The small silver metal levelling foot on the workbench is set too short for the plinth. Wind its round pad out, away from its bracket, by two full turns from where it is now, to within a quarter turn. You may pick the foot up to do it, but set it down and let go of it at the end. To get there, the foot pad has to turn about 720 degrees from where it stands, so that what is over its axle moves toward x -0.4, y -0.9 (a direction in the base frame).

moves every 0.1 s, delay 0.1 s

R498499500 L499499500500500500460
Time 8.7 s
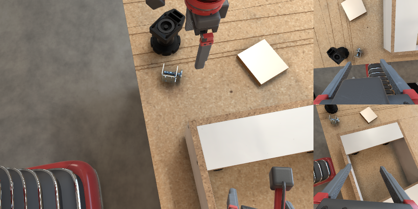C569 R542644266519590538597490476080e485598222 L517645342500600500519500402080e468580349

Re501500501 L503510504500502497460e500514501
Re502501500 L509527510500506493460e494528505
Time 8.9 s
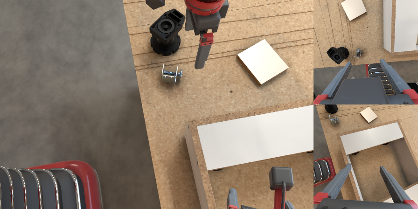C569 R542644266519590538597490476080e485598222 L517645342500600500519500402079e468580349

Re502501501 L511536513501507491460e491532507
L511534513501507491461
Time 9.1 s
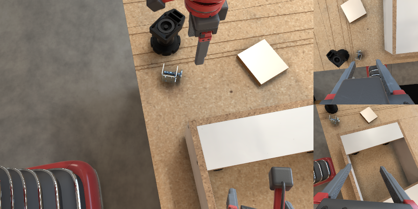C569 R542644266519590538597490476080e485598222 L519650343504600500516499401050e467583350

L508527510501506493500
Re502501501 L509521508501505493500e496529499
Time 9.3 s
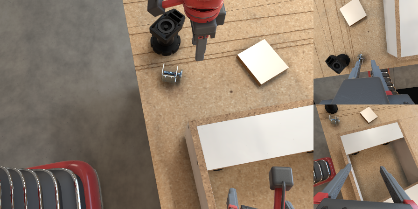C569 R542644266519590538597490476080e485598222 L520656345508600500512499401022e466588351

L508519507502504494500e499540493
L510516505502505493500e500548484
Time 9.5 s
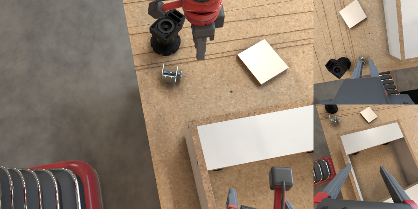C569 R542644266519590538597490476080e485598222 L522659347511599501509500400019e465591351

R499499500 L510512503503505493500e502549470
L501513504502504494500e501551459
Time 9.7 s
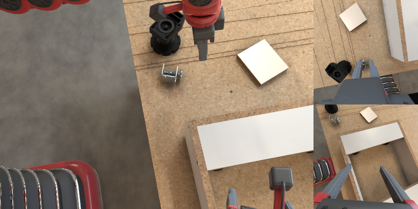C569 R542644266519590538597490476080e485598223 L524662348515599501506501400019e465599349

L492516504501501496500e499547456
L486519505501500497500e496539460
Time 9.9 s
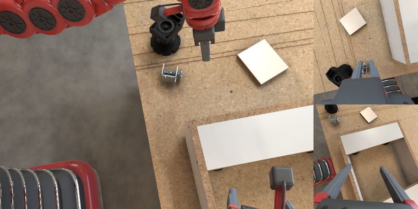C569 R542644266519590538597490476080e485598223 L525663348519598502503501400019e465606344

L486519504502500497500e496530465
L489516503502502497500e495523472
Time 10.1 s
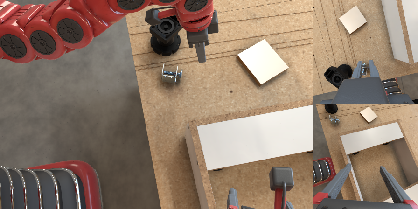C569 R542644266519590538597490476080e485598223 L523666349521598502504501400019e464614337

L491514503503502496500e496519475
L487515502503504495500e492521469
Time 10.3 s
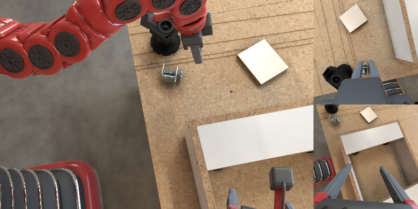C569 R542644266519590538597490476080e485598223 L522669349523597502503502400019e463617332

L480516501504505492500e486522458
L470521499504506490500e480525451
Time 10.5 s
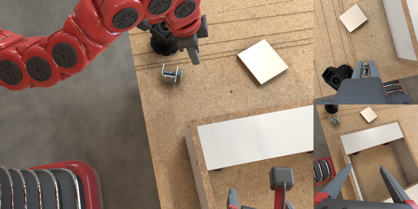C569 R542644266519590538597490476080e485598223 L520671350526596503501503400019e462620327

Re503500501 L463524498503509490500e476528457
Re503501501 L460527499501511490500e475533472
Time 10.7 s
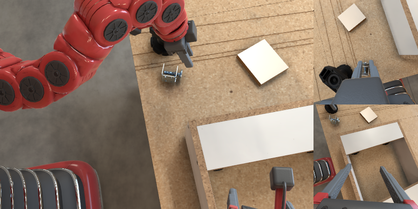C569 R542644266519590538597490476080e485598223 L516674349533594503497504400019e459624319

Re502497498 L466530499498512493500e480536492
R499499501 L478533500495511496500e485533509
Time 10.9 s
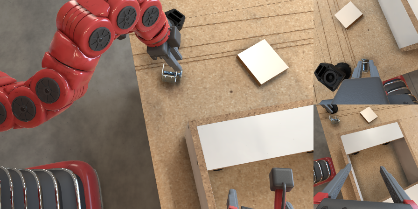C569 R542644266519590538597490476080e485598223 L509679349538592501491504400019e454629313

L490526500496508499500
L496516500497505500500
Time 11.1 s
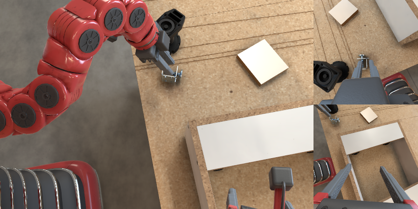C569 R542644266519590538597490476080e485598223 L506685349540592496485502401019e451635313

L498506500
hold
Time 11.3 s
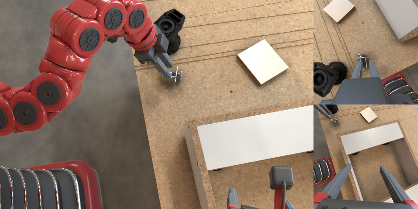C569 R542644266519590538597490476080e485598222 L506687349540592493483500402019e450637315

hold
hold
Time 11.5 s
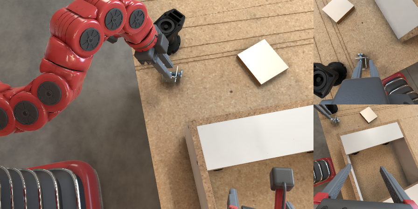C569 R542644266519590538597490476080e485598222 L506688349540592493482500402019e450638315

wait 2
L498498501
L497498502
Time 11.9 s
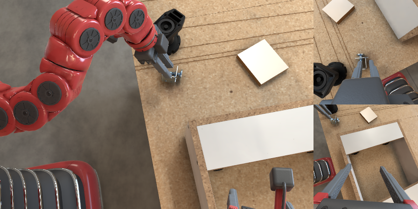C569 R542644266519590538597490476080e485598222 L506688349540592493482500402019e450638315

hold
L498498501
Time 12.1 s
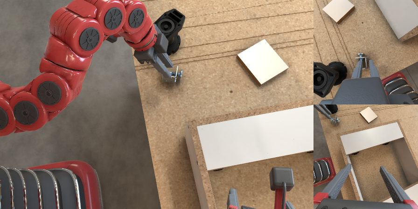C569 R542644266519590538597490476080e485598222 L505687349540592493482500402019e450638316

hold
hold
hold
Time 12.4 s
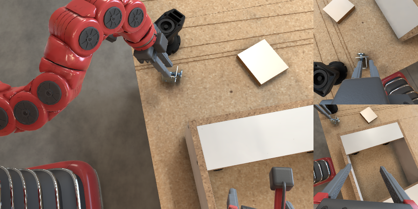C569 R542644266519590538597490476080e485598222 L505687349540592493482500402019e450638316

L500508500
L501517499
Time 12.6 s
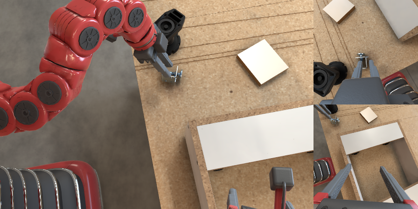C569 R542644266519590538597490476080e485598222 L505687349540592493482500402019e450638316

L501522499e496518504
L500521499e495519504
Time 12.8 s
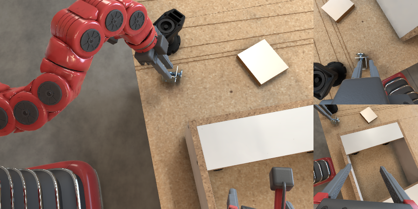C569 R542644266519590538597490476080e485598222 L506690349540592493482500402019e450639316

L499517499
L499514499
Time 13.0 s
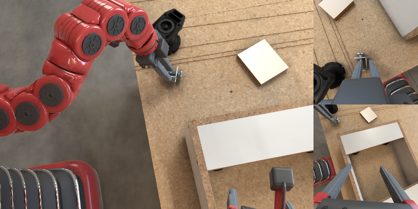C569 R542644266519590538597490476080e485598222 L506694349540592493482500402019e449642316

hold
L498504501500499500500
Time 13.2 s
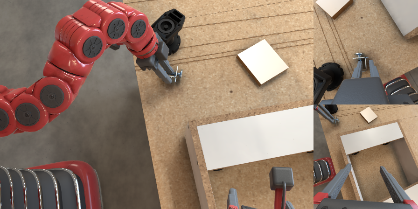C569 R542644266519590538597490476080e485598222 L506696349540592493482500402019e448644317

hold
L499499501500499500482
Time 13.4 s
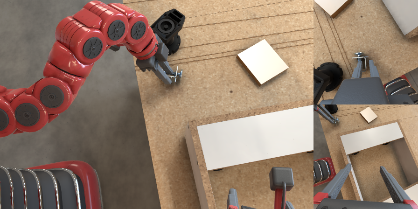C569 R542644266519590538597490476080e485598222 L506697349539592493483500402019e448645317

L499499500500500500500
hold
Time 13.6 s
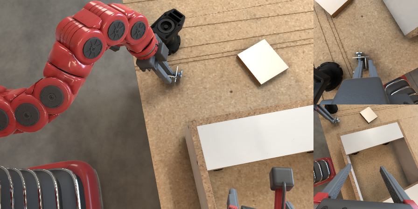C569 R542644266519590538597490476080e485598222 L506697349539592493483500401007e448645317

hold
hold
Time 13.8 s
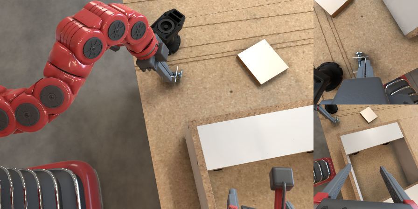C569 R542644266519590538597490476080e485598222 L506697349539592493483500402001e448645317

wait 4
L499499499
hold
hold
hold
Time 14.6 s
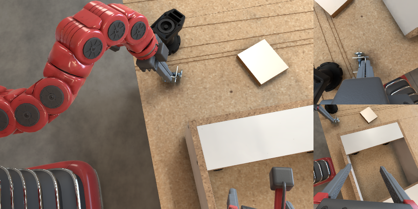C569 R542644266519590538597490476080e485598222 L506697349539592493483500402001e448645317

R496503514504501502468 L500486499500504498500
R493506527508501504500 L502474498499508497500
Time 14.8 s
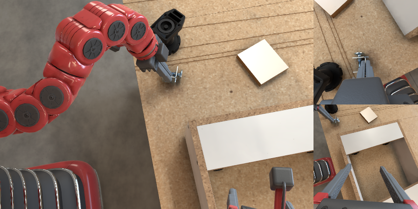C569 R542644266519590538597490476080e485598222 L506697349539592493483500402001e448645316

R491509539511501507500 L506463495499513494500
R490510542512501508500 L510461491499517492500
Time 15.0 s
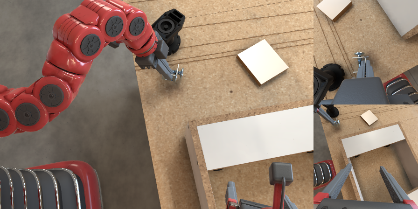C569 R541645271517589542597493475071e485599223 L506693349541591491478500402001e448643317

R490510541512501508500 L516463488499520490500e508481512
R490510539512501508500 L519467486499521490500e508481513
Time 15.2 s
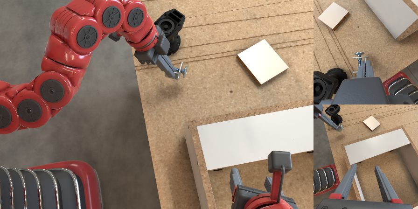C569 R540647278513587548597500474048e487602226 L508687347544589487469501405001e449641318

R490510538512501508500e507513508 L522472486498522490500e508482519
R490510537513502508500e506518509 L524476486497522490500e507487523
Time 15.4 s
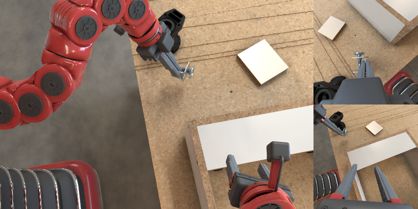C569 R538649284509584554596506474048e488605228 L512682345547586481458503409001e451638320

R491508536513502508500 L523480486496522491500e507491531
R492507534513502508500 L521481486496522491500
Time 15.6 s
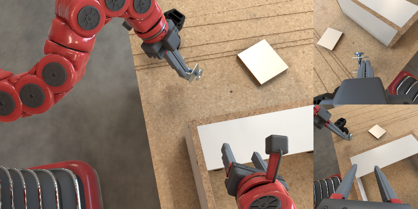C569 R537651290506580559596512474048e489607229 L516678343548584474448504415001e452635324

R492507532512501509500 L517482485495522491500
R491507531511500509500 L514482486494522491500
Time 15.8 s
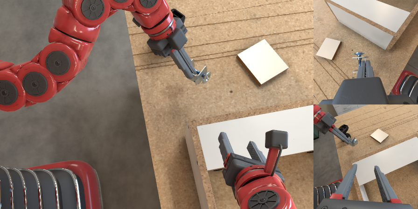C569 R536652295503576565595519474048e489610231 L519676340548581466438505422001e453634329

R492507529511500509500 L510482485494522492500e503500545
R492507528512501509500 L506482485494522492500e501501545
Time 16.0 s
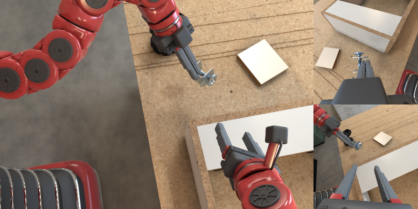C569 R535654301498572569594526476048e491613232 L522673338547578458429505430001e453633334

R493507526512501509500 L502483485493522491500e499502546
R493506525512500509500 L500483486493521491500e499499546
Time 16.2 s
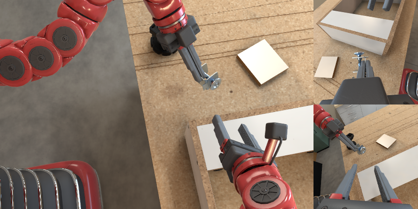C569 R534655305495567574592532477048e492615233 L524671335544575450421507439001e454633341

R492506523511500509500 L498484485492521490500e497497546
R492506522511500510500 L497484485492521490500e496492547
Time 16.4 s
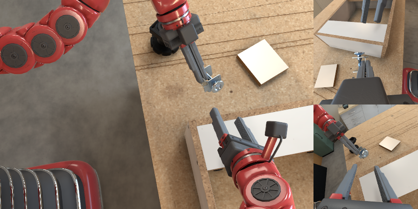C569 R533656309491562578590538480048e493618234 L524668333541571443414509449001e454633348

R493506520511500510500 L497485485492520489500e497488547
R494505518510500510500 L497488487492518489500e499488544
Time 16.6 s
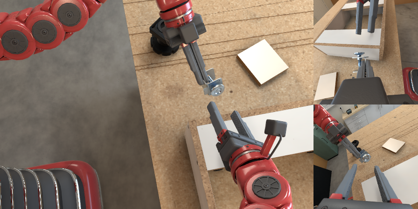C569 R532658313488556582588545482048e494620235 L524666331538566435409512460001e454632355

R496502512507500507500 L497491492494513492500e501491531
hold
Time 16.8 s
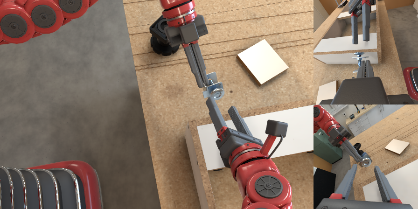C569 R531659316485551585585550485048e496621236 L524664328534561429406516469001e453630362

hold
L499497498
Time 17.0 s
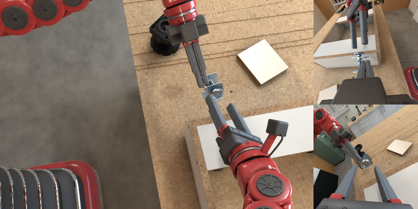C569 R531659317484549586584553486048e497622236 L524664328533559426406517472001e453629366

hold
L499498499
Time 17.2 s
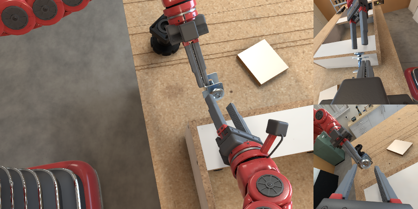C569 R531659317484549586584553486048e497622236 L524663328533559426406517472001e453629366

hold
hold
R497498499
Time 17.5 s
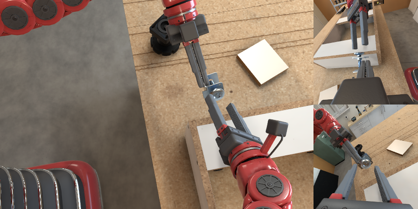C569 R531659317484549586584553486048e497622236 L524663328533559426406517472001e453629366

L498499499
R497498498
hold
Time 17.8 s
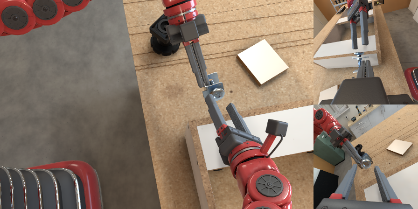C569 R531659317484549586584553486048e497622236 L524663328533559426406517472001e453629366

hold
hold
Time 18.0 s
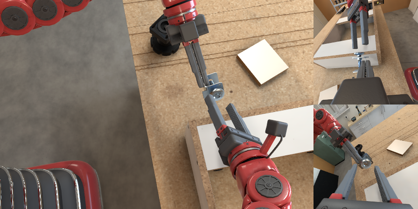C569 R530659317484549586584552486048e496622236 L524663328533559426406518472001e453629366

R497502508500499500496
R496505515
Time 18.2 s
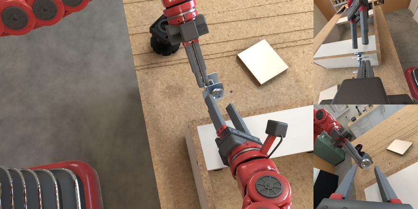C569 R531659317484549586584553486048e496622236 L524663328533559426406518472001e453629366

R496507519
R497507516
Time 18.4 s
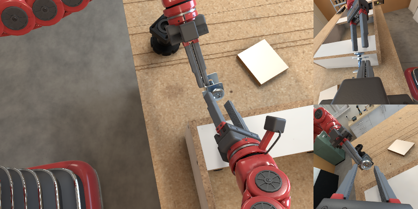C569 R530660320483549586584553487044e497622238 L524663328533559426406518472001e453629366

R497505510
hold
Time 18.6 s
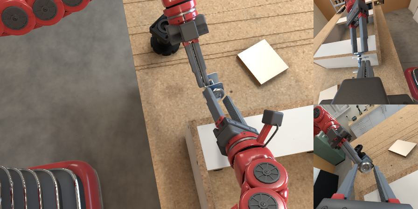C569 R530661322483549586584553487044e497621240 L524664328533559426406518472001e453629366

hold
R498499499500500500483
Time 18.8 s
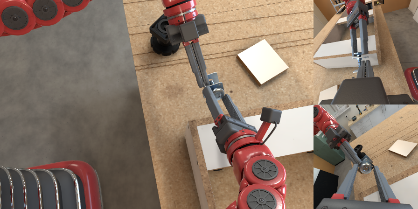C569 R530662323483549586584553487044e497622241 L524663328533559426406518472001e453629366

hold
hold
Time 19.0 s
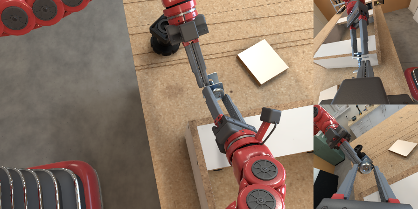C569 R530662323483549586584553487044e497622241 L524663328533559426406518472001e453629366

hold
hold
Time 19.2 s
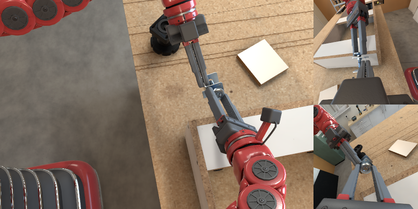C569 R530662323483549586584553487032e497622241 L524663328533559426406518472001e453629366

hold
R498499499500500500494
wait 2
R498498500505489480500
R498498500508478460500
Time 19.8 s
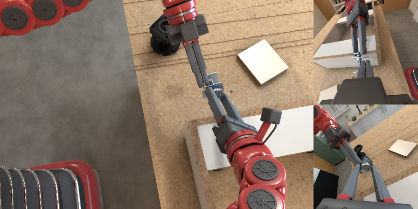C569 R530662323483549586584552487032e497622241 L524664328533559426406517472001e453629366

R498499500512468443500
R498499500512465437500
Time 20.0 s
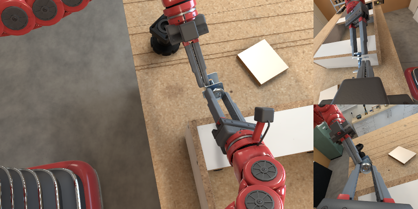C569 R530662323483549586595531501032e497625242 L524663328533559426406518472001e453629366

R498499500513464436500
R498499499513463435500
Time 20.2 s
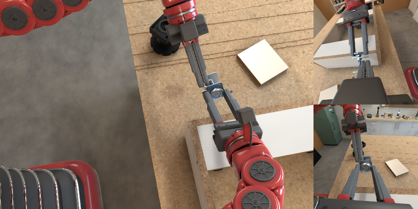C569 R530662323483549586598496521032e496629243 L524664328533559426406518472001e453629366

R498498499513463435500
R498498499513463435500
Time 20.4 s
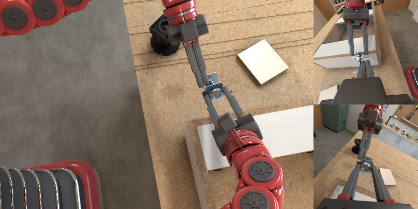C569 R530662323483549586584461539032e495630244 L524663328533559426406518472001e453629366

R498498500513463436500
R498498500512463436500
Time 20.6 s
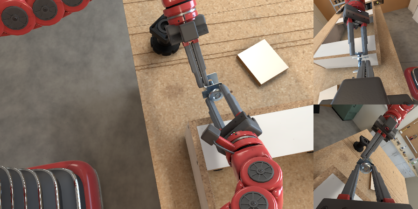C569 R530662323483549586555432549032e495631244 L524664328533559426406517472001e453629366

R498499499512463436500
R498499499513463435500
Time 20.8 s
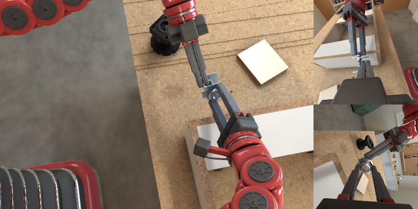C569 R530662323483549586517416551032e495631245 L524664328533559426406517472001e453629366

R498499499513463435500
R499498499513463435500
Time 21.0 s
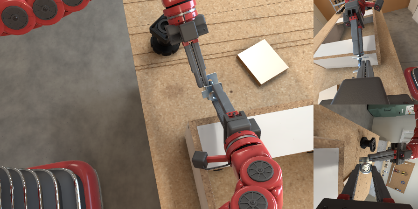C569 R530662323483549586476414545032e495632245 L523664328532559426405517472001e453629366

R499498499513463436500
R498498499513463436500
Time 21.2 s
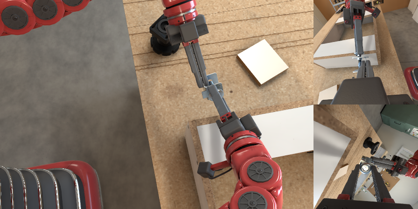C569 R530662323484549586439427530032e495632245 L524664328532559426405517472001e453628366

R498499499513463436500
R498499499513463436500
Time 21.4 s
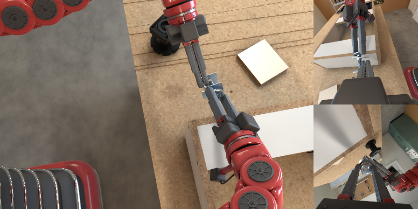C569 R530662323484549586413452511032e495632245 L524664328532559426406517472001e453628366

R498499499513463436500
R498499499512463436500
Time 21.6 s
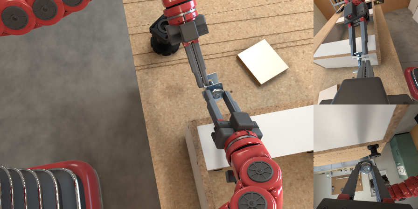C569 R530662323484549586402486489032e495632245 L524664328533559426406517472001e453628366

R498499499512463435500 L499497499499500499500
R499499499512463435500
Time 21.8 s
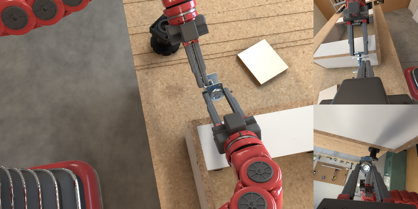C569 R530662323484549586407522470032e495632245 L524664328533559426406517472001e453628366

R499499499512463436500
R499499499512465439510 L499498499
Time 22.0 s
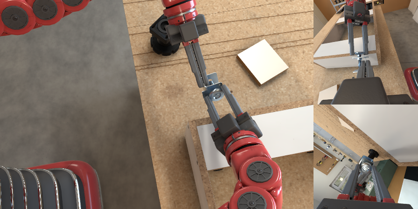C569 R530662323484549586429555455032e495632245 L524664328533559426406517472001e453629366

R499499499509474456500
R499499499505485475500
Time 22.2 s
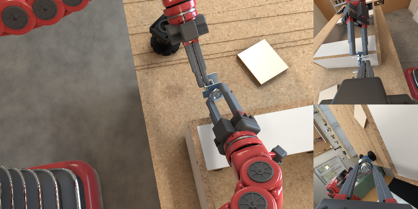C569 R530662323483548586461577449042e495632245 L524663328533559426406517472001e453629366

hold
R499498499500501500500
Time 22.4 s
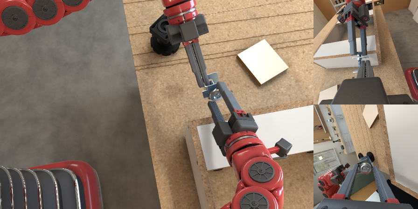C569 R530662323483548586476582449042e495632245 L524663328533559426406517472001e453629366

R499498499496511519500
R499498499492523539500
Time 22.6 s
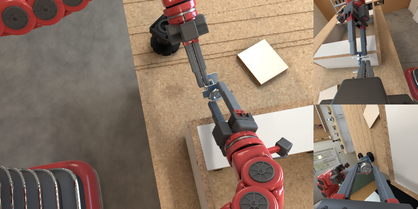C569 R530662323483548586475582449042e495632245 L524663328533559426406517472001e453629366

R499499499489531554500
R499499499488535561500
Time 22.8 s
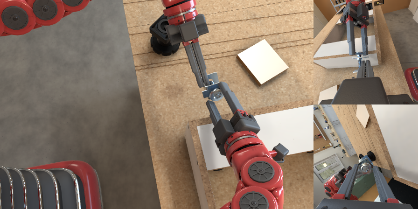C569 R530662323483549586451571450042e495632245 L524663328533559426406517472001e453629366

R499499499488536563500
R499498499488537564500
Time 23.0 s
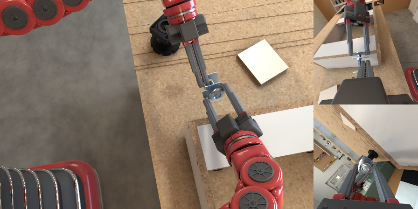C569 R530662323483549586421546459042e495632245 L524663328533559426406517472001e453629366

R498498499488537565500
R498498499487537565500
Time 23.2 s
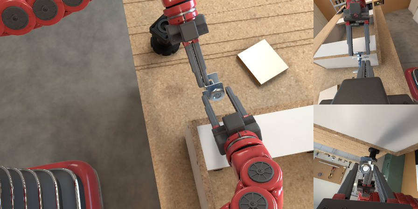C569 R530662323484549586404512475042e495632245 L524663328533559426406517472001e453629366

R498499499487536565500
R499499499487536564500
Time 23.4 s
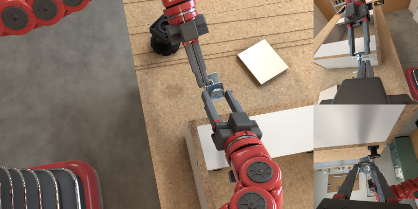C569 R530662323484549586403475496042e495632245 L524663328533559426406517472001e453629366

R499499499488536564500e503498502
R499498499488537564500
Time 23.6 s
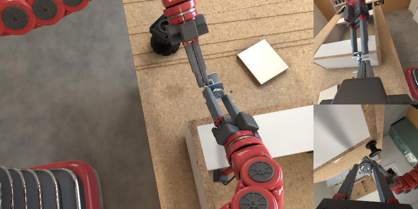C569 R530662323483549586419443517042e495631245 L524663328533559426406517472001e453629366

R498498500488537564500
R498498500487537564500
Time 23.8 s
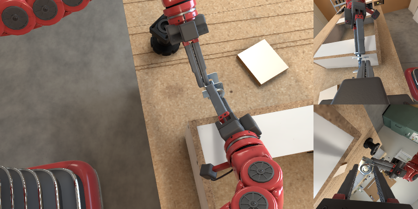C569 R530662323483549586449421535042e495632245 L524663328533559426406517472001e453629366

R498499500488536565500
R498499499488536565500
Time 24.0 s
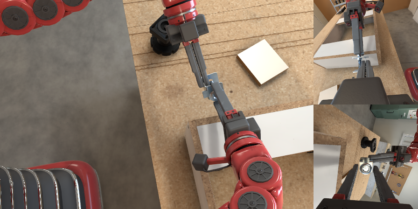C569 R530662323484549586488413548042e495632245 L524663328533559426406517472001e453629366

R499499499488536565500
R499498499488535561500
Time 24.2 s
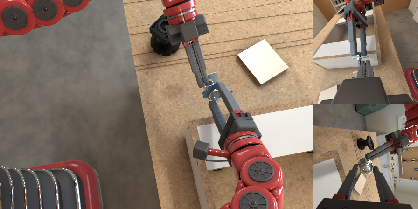C569 R530662323483549586529419552042e495632245 L524663328533559426406517472001e453629366

R499498499491525544500
R499498499495514525500
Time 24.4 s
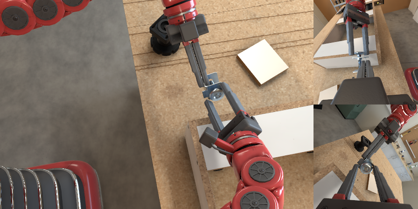C569 R530662323483549586563439547042e495631245 L524663328533559426406517472001e453629366

hold
R499499499500502503485
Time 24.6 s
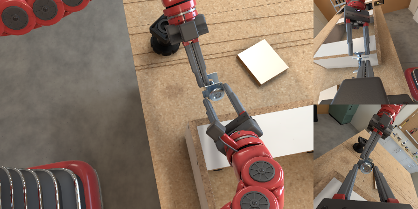C569 R530662323483549586574449544042e495631245 L524663328533559426406517472001e453629366

hold
R498499499
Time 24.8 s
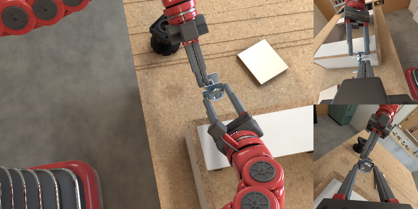C569 R530662323483549586575450543040e495631245 L524663328533559426406517472001e453629366

hold
R498499499500498496500
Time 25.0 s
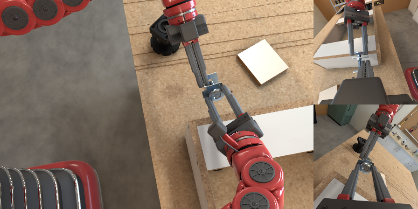C569 R530662323483548586575450543032e495631245 L524664328533559426406517472001e453629366

R498499499504488480500
R498499499507477460494
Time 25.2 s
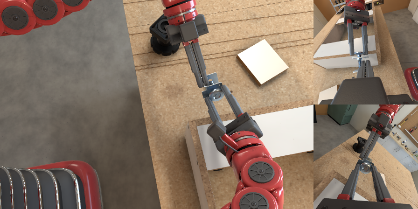C569 R530662323483549586574448544032e495632245 L524664328533559426406517472001e453629366

R498499499510469445500
R498499499512465439500
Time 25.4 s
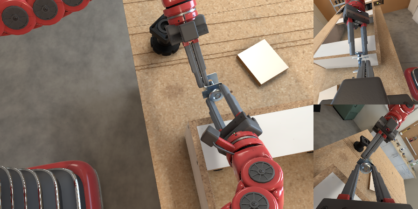C569 R530662323483549586553431549032e495632245 L524664328533559426406517472001e453629366

R498499499512464437500
R498499499512463436500
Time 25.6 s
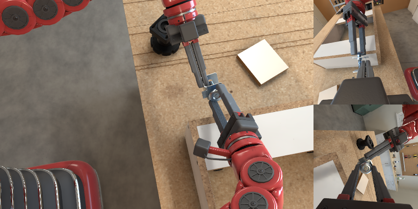C569 R530662323483549586517416551032e495632245 L524664328532559426405517472001e453629366

R498499499513463435500
R498499499513463435500
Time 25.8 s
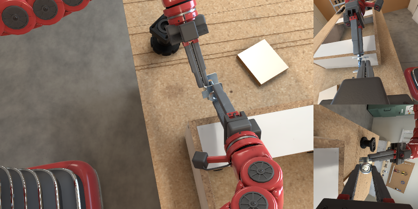C569 R530662323483549586476414545032e495632245 L524664328532559426405517472001e453629366

R498499499513463435500
R498499499513463436500
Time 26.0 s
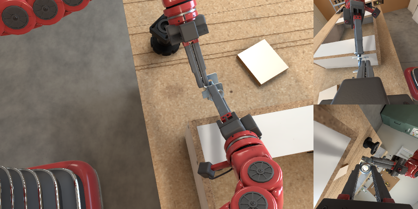C569 R530662323484549586439427530032e495632245 L524664328532559426405517472001e453629366

R498499499513463436500
R498499499513463436500
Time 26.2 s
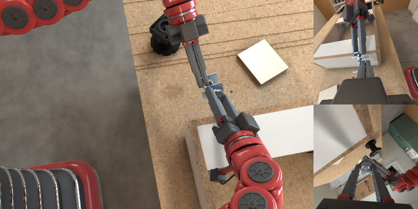C569 R530662323484549586413452510032e495632245 L524664328532559426405517472001e453628366

R498499499513463436500
R498499499512463436500
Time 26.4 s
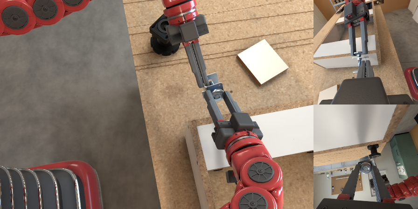C569 R530662323484549586402486489032e495632245 L524664328533559426406517472001e453628366

R498499498512463435500
R498499498512463435500
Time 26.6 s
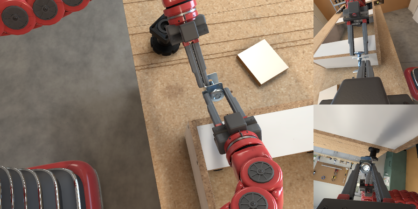C569 R530662323483549586407522470032e495632245 L524664328533559426406517472001e453629366

R498500498513463436500
R499500499512465439500
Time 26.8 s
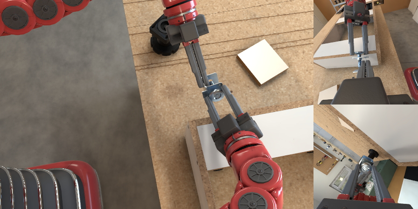C569 R530661323484549586429555455032e495632245 L524664328533559426406517472001e453629366

R499499499509475456500
R499499499505486475500
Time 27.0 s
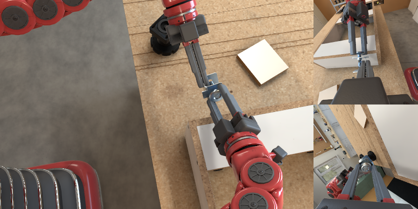C569 R530662323483548586461577449032e495632245 L524664328533559426406517472001e453629366

hold
R499499499500498497500
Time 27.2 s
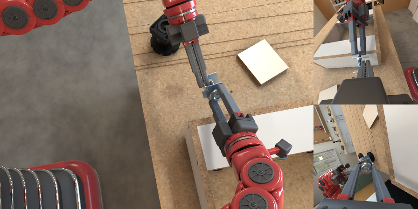C569 R530662323483548586475582449032e495632245 L524664328533559426406517472001e453629366

hold
hold
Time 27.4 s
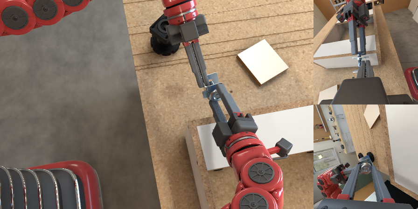C569 R530662323483548586477583449032e495632245 L524664328533559426406517472001e453629366

hold
R499499499500500500510
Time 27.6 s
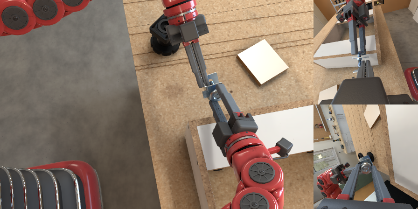C569 R530662323483548586477583449032e495632245 L524664328533559426406517472001e453629366

hold
hold
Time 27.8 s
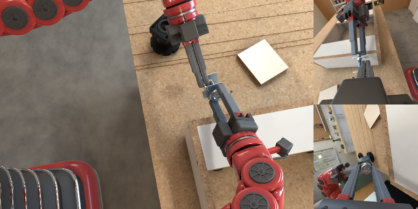C569 R530662323483548586477583449039e495632245 L524664328533559426406517472001e453629366

hold
R498498499498507511500
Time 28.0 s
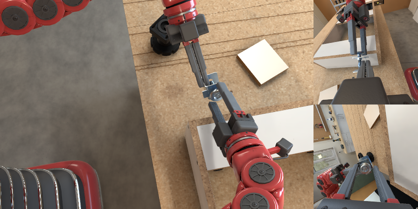C569 R530662323483548586477583449042e495632245 L524663328533559426406517472001e453629366

R498498499494517530500
R498499499490527548500
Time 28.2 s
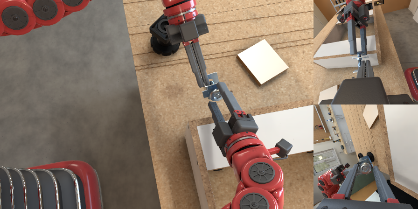C569 R530662323483548586471581449042e495632245 L524663328533559426406517472001e453629366

R499499499488533559500
R499499499488536562500
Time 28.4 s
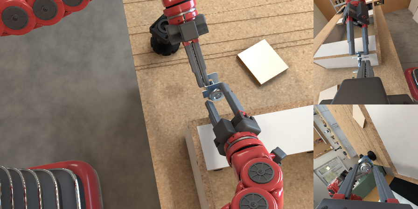C569 R530662323483548586443566451042e495632245 L524663328533559426406517472001e453629366

R499498499487537564500
R499498499487537564500
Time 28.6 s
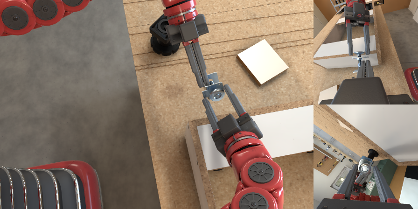C569 R530662323483549586415538462042e495632245 L524663328533559426406517472001e453629366

R499498499488536564500
R499499499488536564500
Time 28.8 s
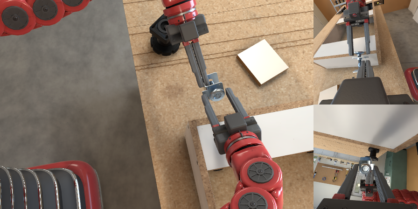C569 R530662323484549586402502480042e495632245 L524663328533559426406517472001e453629366

R498499500488536564500
R499499499487537565500
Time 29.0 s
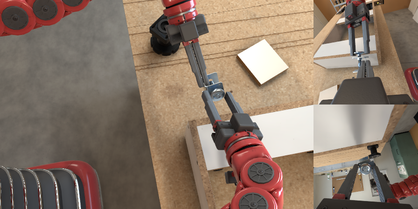C569 R530662323483549586406467500042e495632245 L524663328533559426406517472001e453629366

R499498499487537565500
R499498499487537564500e502498502
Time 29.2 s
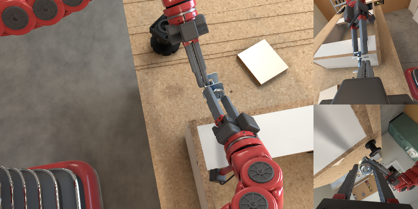C569 R530662323483549586426437522042e495632244 L524663328533559426406517472001e453629366

R498498500488536564500
R498499500488536564500
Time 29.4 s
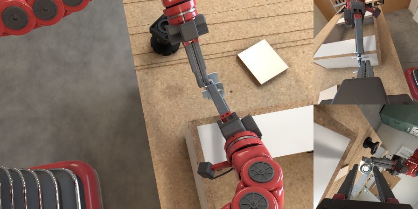C569 R530662323483549585458418539042e495631244 L524663328533559426406517472001e453629366

R499499499488537564500
R498498499488537565500
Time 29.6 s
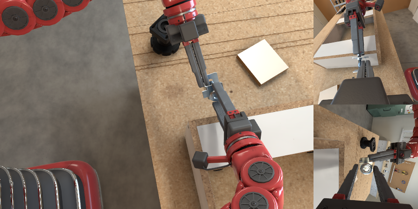C569 R530662323483549586498413549042e495632245 L524663328533559426406517472001e453629366

R499498498487537565500
R499498499490530554500
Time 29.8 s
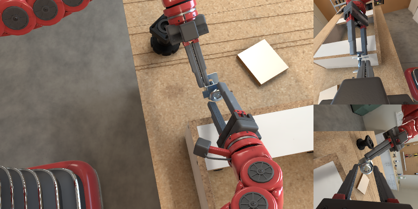C569 R530662323483549586539423551042e495632245 L524663328533559426406517472001e453629366

R498499500493519534500
R499499499497509516500
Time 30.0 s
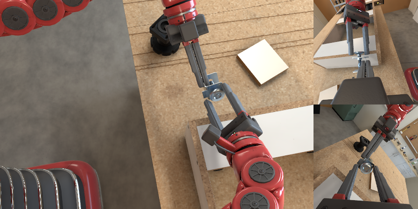C569 R530662323483549586568443546042e495631244 L524663328533559426406517472001e453629366

hold
R499498499500501501485
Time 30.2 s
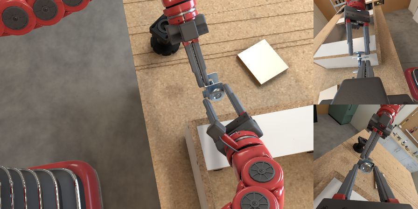C569 R530662323483549586574450544042e495631244 L524663328533559426406517472001e453629366

hold
hold
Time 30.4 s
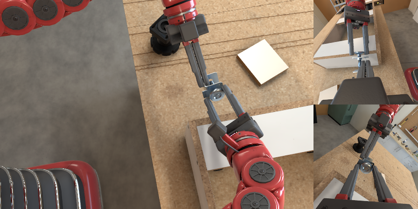C569 R530662323483549586575450543032e495631244 L524664328533559426406517472001e453629366

hold
R498499499502494489500
R498499499506483470494
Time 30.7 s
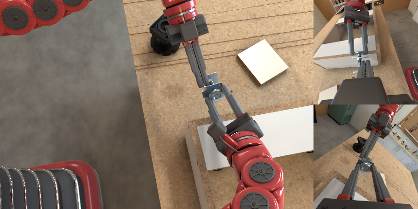C569 R530662323483549586575450543032e495631244 L524664328533559426406517472001e453629366

R498499499509472452500
R498499499511466442500
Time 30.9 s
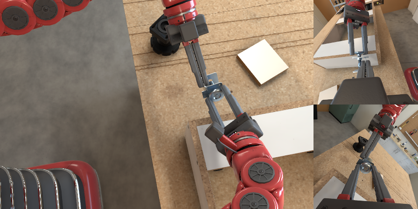C569 R530662323483549586567441546032e495631244 L524664328533559426406517472001e453629366

R498499499512464437500
R498499499512463436500
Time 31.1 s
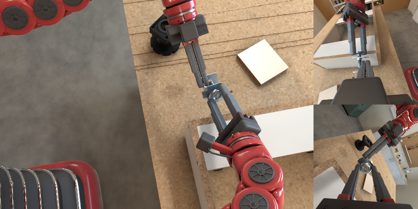C569 R530662323483549586536422551032e495631244 L524664328532559426405517472001e453629366

R498499499512463436500
R498499499512463436500
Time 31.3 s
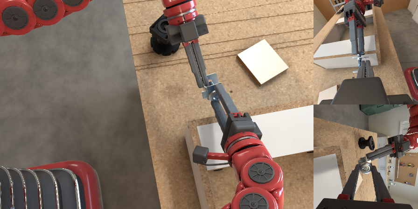C569 R530662323483549586496413549032e495632244 L524664328532559426405517472001e453629366

R498499499513463436500
R498499499513463435500
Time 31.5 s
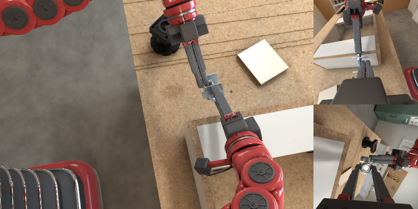C569 R530662322483549586457418538031e495632245 L524664328532559426405517472001e453629366

R498499499513463435500
R498499499513463435500
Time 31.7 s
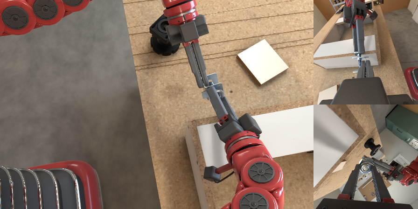C569 R530662323483549586424438521031e495632245 L524664328532559426405517472001e453629366

R498500499512463436500
R498500499512463436500
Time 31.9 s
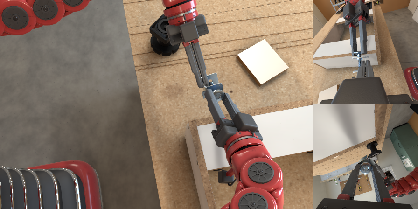C569 R530661323484549586405469500031e495632245 L524664328532559426405517472001e453629366

R498500499512463436500
R498500498513463436500
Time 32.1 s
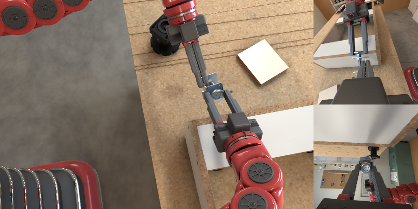C569 R530661323484549586402505479031e495632245 L524664328533559426406517472001e453629366

R498500498513463436500
R499500498513463436500
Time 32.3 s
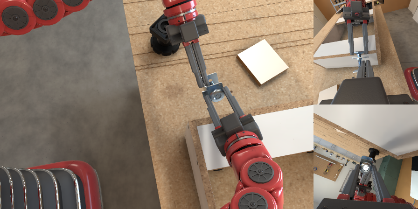C569 R530661323484549586417540462031e495632245 L524664328533559426406517472001e453629366

R499500499510470446510
R499500499506481465500
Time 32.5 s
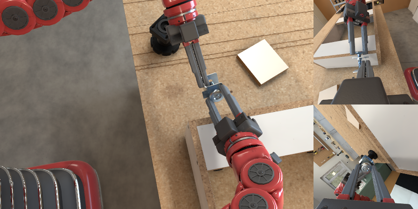C569 R530661322483548586445568451032e495632245 L524664328533559426406517472001e453629366

hold
hold
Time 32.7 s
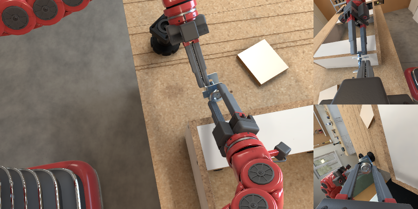C569 R530662322483548586472581449041e495633245 L524663328533559426406517472001e453629366

R499495494500499499500
R501489484
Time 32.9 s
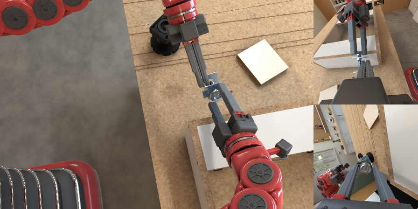C569 R530662322484549586477583449042e495633245 L524663328533559426406517472001e453629366

R503487479
hold
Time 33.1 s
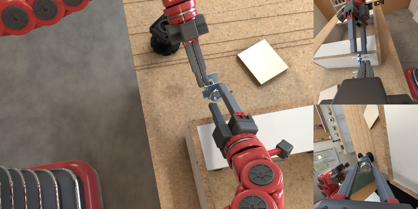C569 R530661321484549586477583449042e495632244 L524663328533559426406517472001e453629366

R500495491
hold
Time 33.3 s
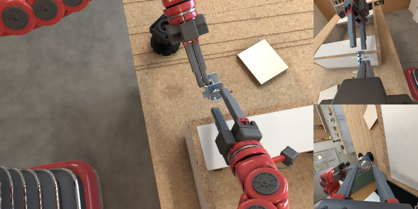C569 R531659318484549586477583449042e495631241 L524663328533559426406517472001e453629366

hold
hold
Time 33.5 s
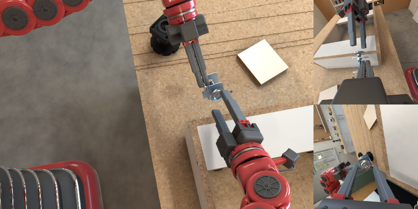C569 R531659317483549586477583449042e496631241 L524663328533559426406517472001e453629366

hold
R501492488500500500538 L498502502503494503500
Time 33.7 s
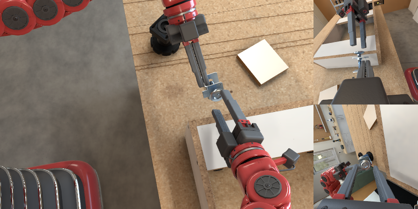C569 R531659317483549586477583449042e496631241 L524663328533559426406517472001e453629366

R503486477 L498505507505488507500e498507476
R505480468 L498508511507482510500e501512462
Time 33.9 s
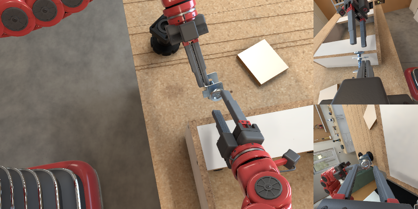C569 R531658316483549586477582448042e496631241 L524664329534560428406517469001e453629365

R505479464 L497511511506479511500
R506478463 L498514512506478511500
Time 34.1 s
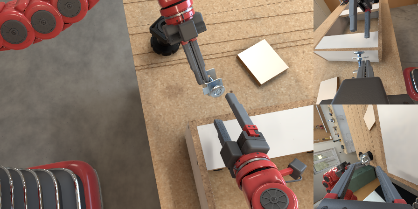C569 R532655311484549586477582449066e496629237 L524665331538565434409513460001e453631360

R505479465 L498515513506478510500
R504484476 L496516514506478510500e500500459
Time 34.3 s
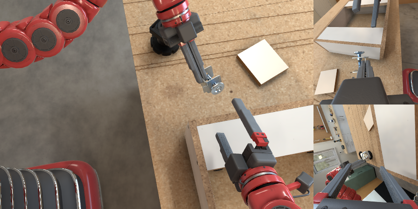C569 R533652304484549586477582449080e497627233 L524667333542569441414509450001e453633352

L493516514506478509500e500498458
L490516513506478508500e499497456
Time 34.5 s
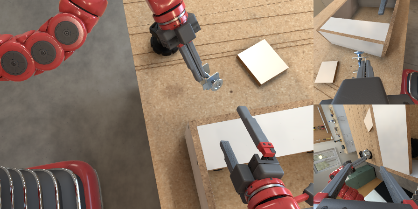C569 R534649300484549586477583449080e498625229 L523670336545573449421507440001e454634345

Re502496500 L487515515506477508500e499500457
Re503496501 L482516513506477508500e498502459
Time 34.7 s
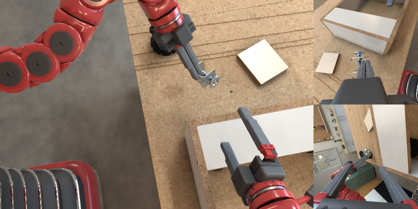C569 R534649300483549586477583449080e498624229 L522672338548576457428506431001e453633338

L478517514505477509500
R498499500 L475517514505477509500
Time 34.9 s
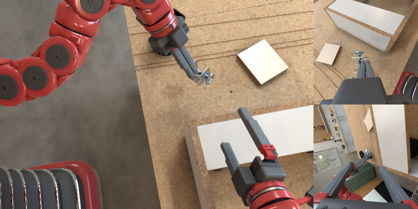C569 R534649300483549586477583449080e498624229 L519675340550580465438505422001e453634331

L473519514504477510500
L474522513503478511500
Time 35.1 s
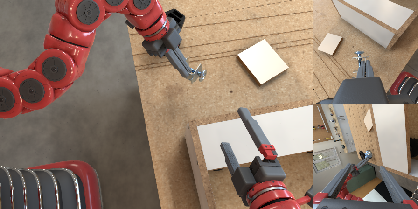C569 R534649300483549586477582449080e498624229 L515678343550583473448504415001e452634325

L475526514503478512500
L480530511502480511500
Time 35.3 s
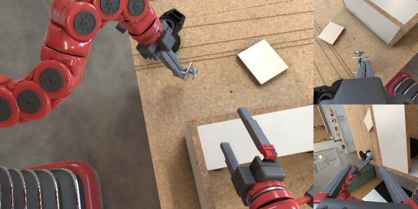C569 R534649300483549586477583448080e498624229 L511682345548586481459502409001e451636321

L484532510502482510500
L489529507501486508500
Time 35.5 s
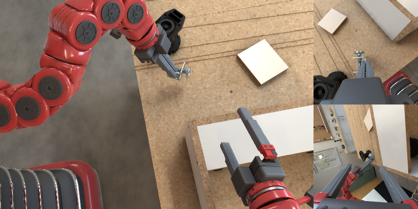C569 R534649300483549586477582448080e498624229 L508687347544589487469501405001e450638318

L493525504501489505500
L496519502501493503500
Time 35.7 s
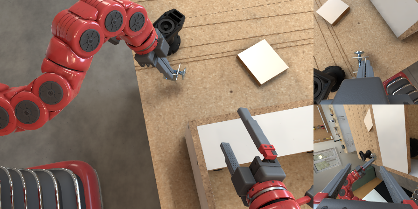C569 R534649300483549586477582448080e498624229 L506692348541591491477500403001e449641317

L497515501500495501500e496512499
Le498509502
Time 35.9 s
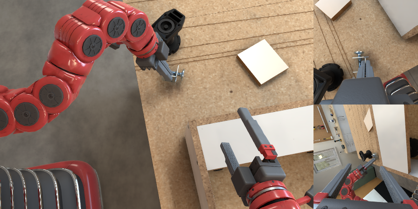C569 R534649300483549586477582448080e498624229 L506695348539592493481500402001e449643316

L498503501
L499500500501500500500
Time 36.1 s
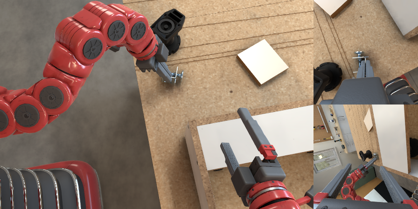C569 R534649300483549586477582448080e498624229 L506697348539592493483500402001e448644316

hold
hold
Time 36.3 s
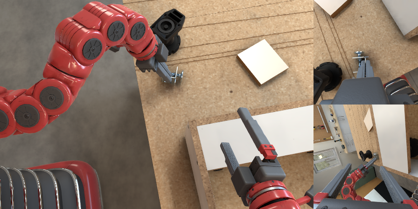C569 R534649300483549586477582448080e498624229 L506697348539592493483500402001e448645316

L499499500500500500500
hold
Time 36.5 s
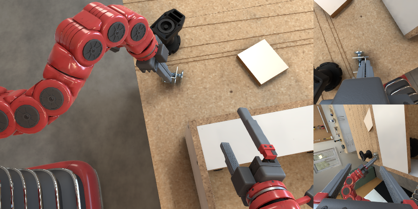C569 R534649300483549586477582448080e498624229 L506697348539592493483500402001e448645316

hold
R499499501
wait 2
L499499500500500500513
hold
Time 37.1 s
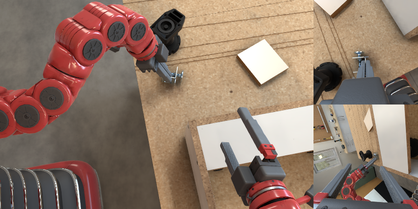C569 R534649300483549586477582448080e498624229 L506697348539592493483500402001e448645316

hold
hold
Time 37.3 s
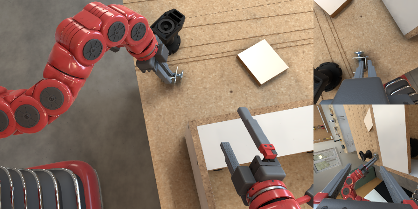C569 R534649300483549586477582448080e498624229 L506697348539592493483500402014e448645316

L499492500
L500479500
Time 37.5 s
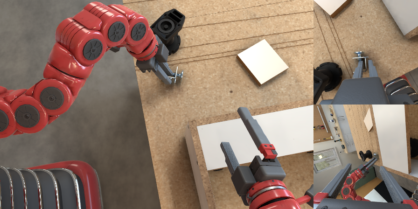C569 R534649300483549586477582448080e498624229 L506697348539592493483500402014e448645316

L503465501500500500540
L508453502500500500540e517470506
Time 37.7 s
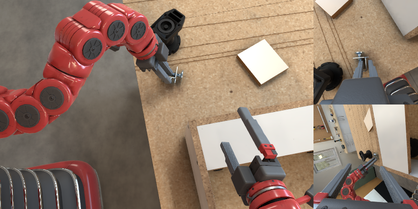C569 R534649300483549586477582448080e498624229 L506695349539592494483501402014e448644316

Re503497501 L514447503500500500540e520461508
L519443505500500500540e521453512
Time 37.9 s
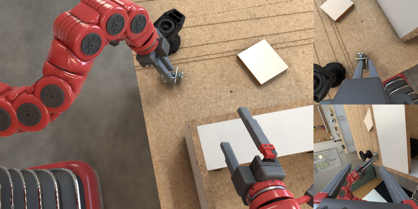C569 R534649300483549586477582448080e498624229 L507689349539592494483501401020e450640317

L517453505500500500540e516459513
L512468504500500500532
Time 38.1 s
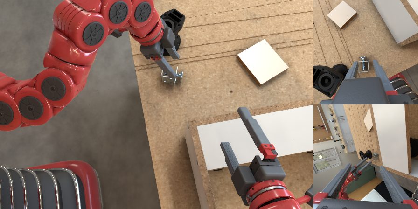C569 R534649300483549586477582448080e498624229 L510680349539592494483501401049e454633318

R498498500
hold
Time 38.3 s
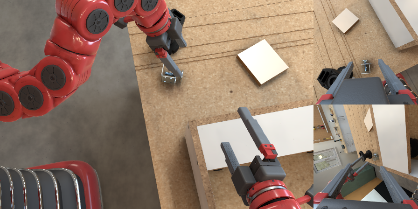C569 R534649300483549586477582448080e498624229 L513673350539592494483501401077e456627319

L499497500
hold
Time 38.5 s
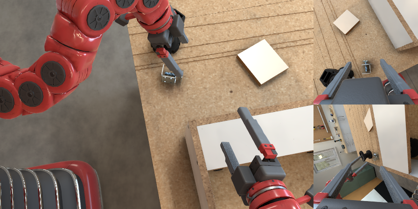C569 R534649300483549586477582448080e498624229 L513672350539592494483501401080e456626320

R499499500
hold
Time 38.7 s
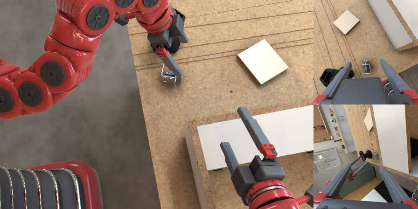C569 R534649300483549586477583448080e498624229 L513672350539592494483500401080e456626320

hold
hold
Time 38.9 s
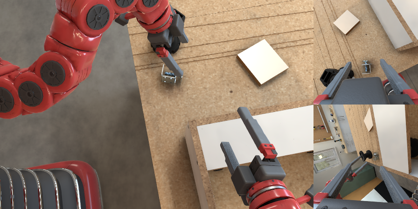C569 R534649300483549586477582448080e498624229 L513672350539592494483500401080e456626320

hold
hold
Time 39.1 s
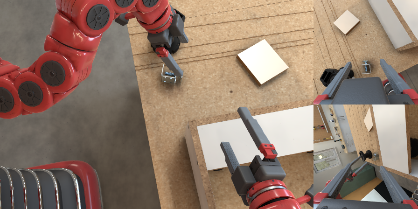C569 R534649300483549586477582448080e498624229 L513672350539592494483500401080e456626320

hold
hold
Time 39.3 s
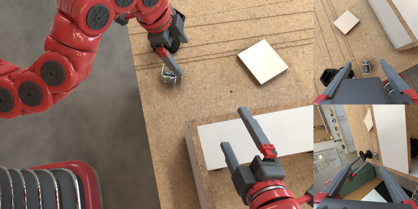C569 R534649300483549586477582448080e498624229 L513672350539592494483500401080e456626320

done
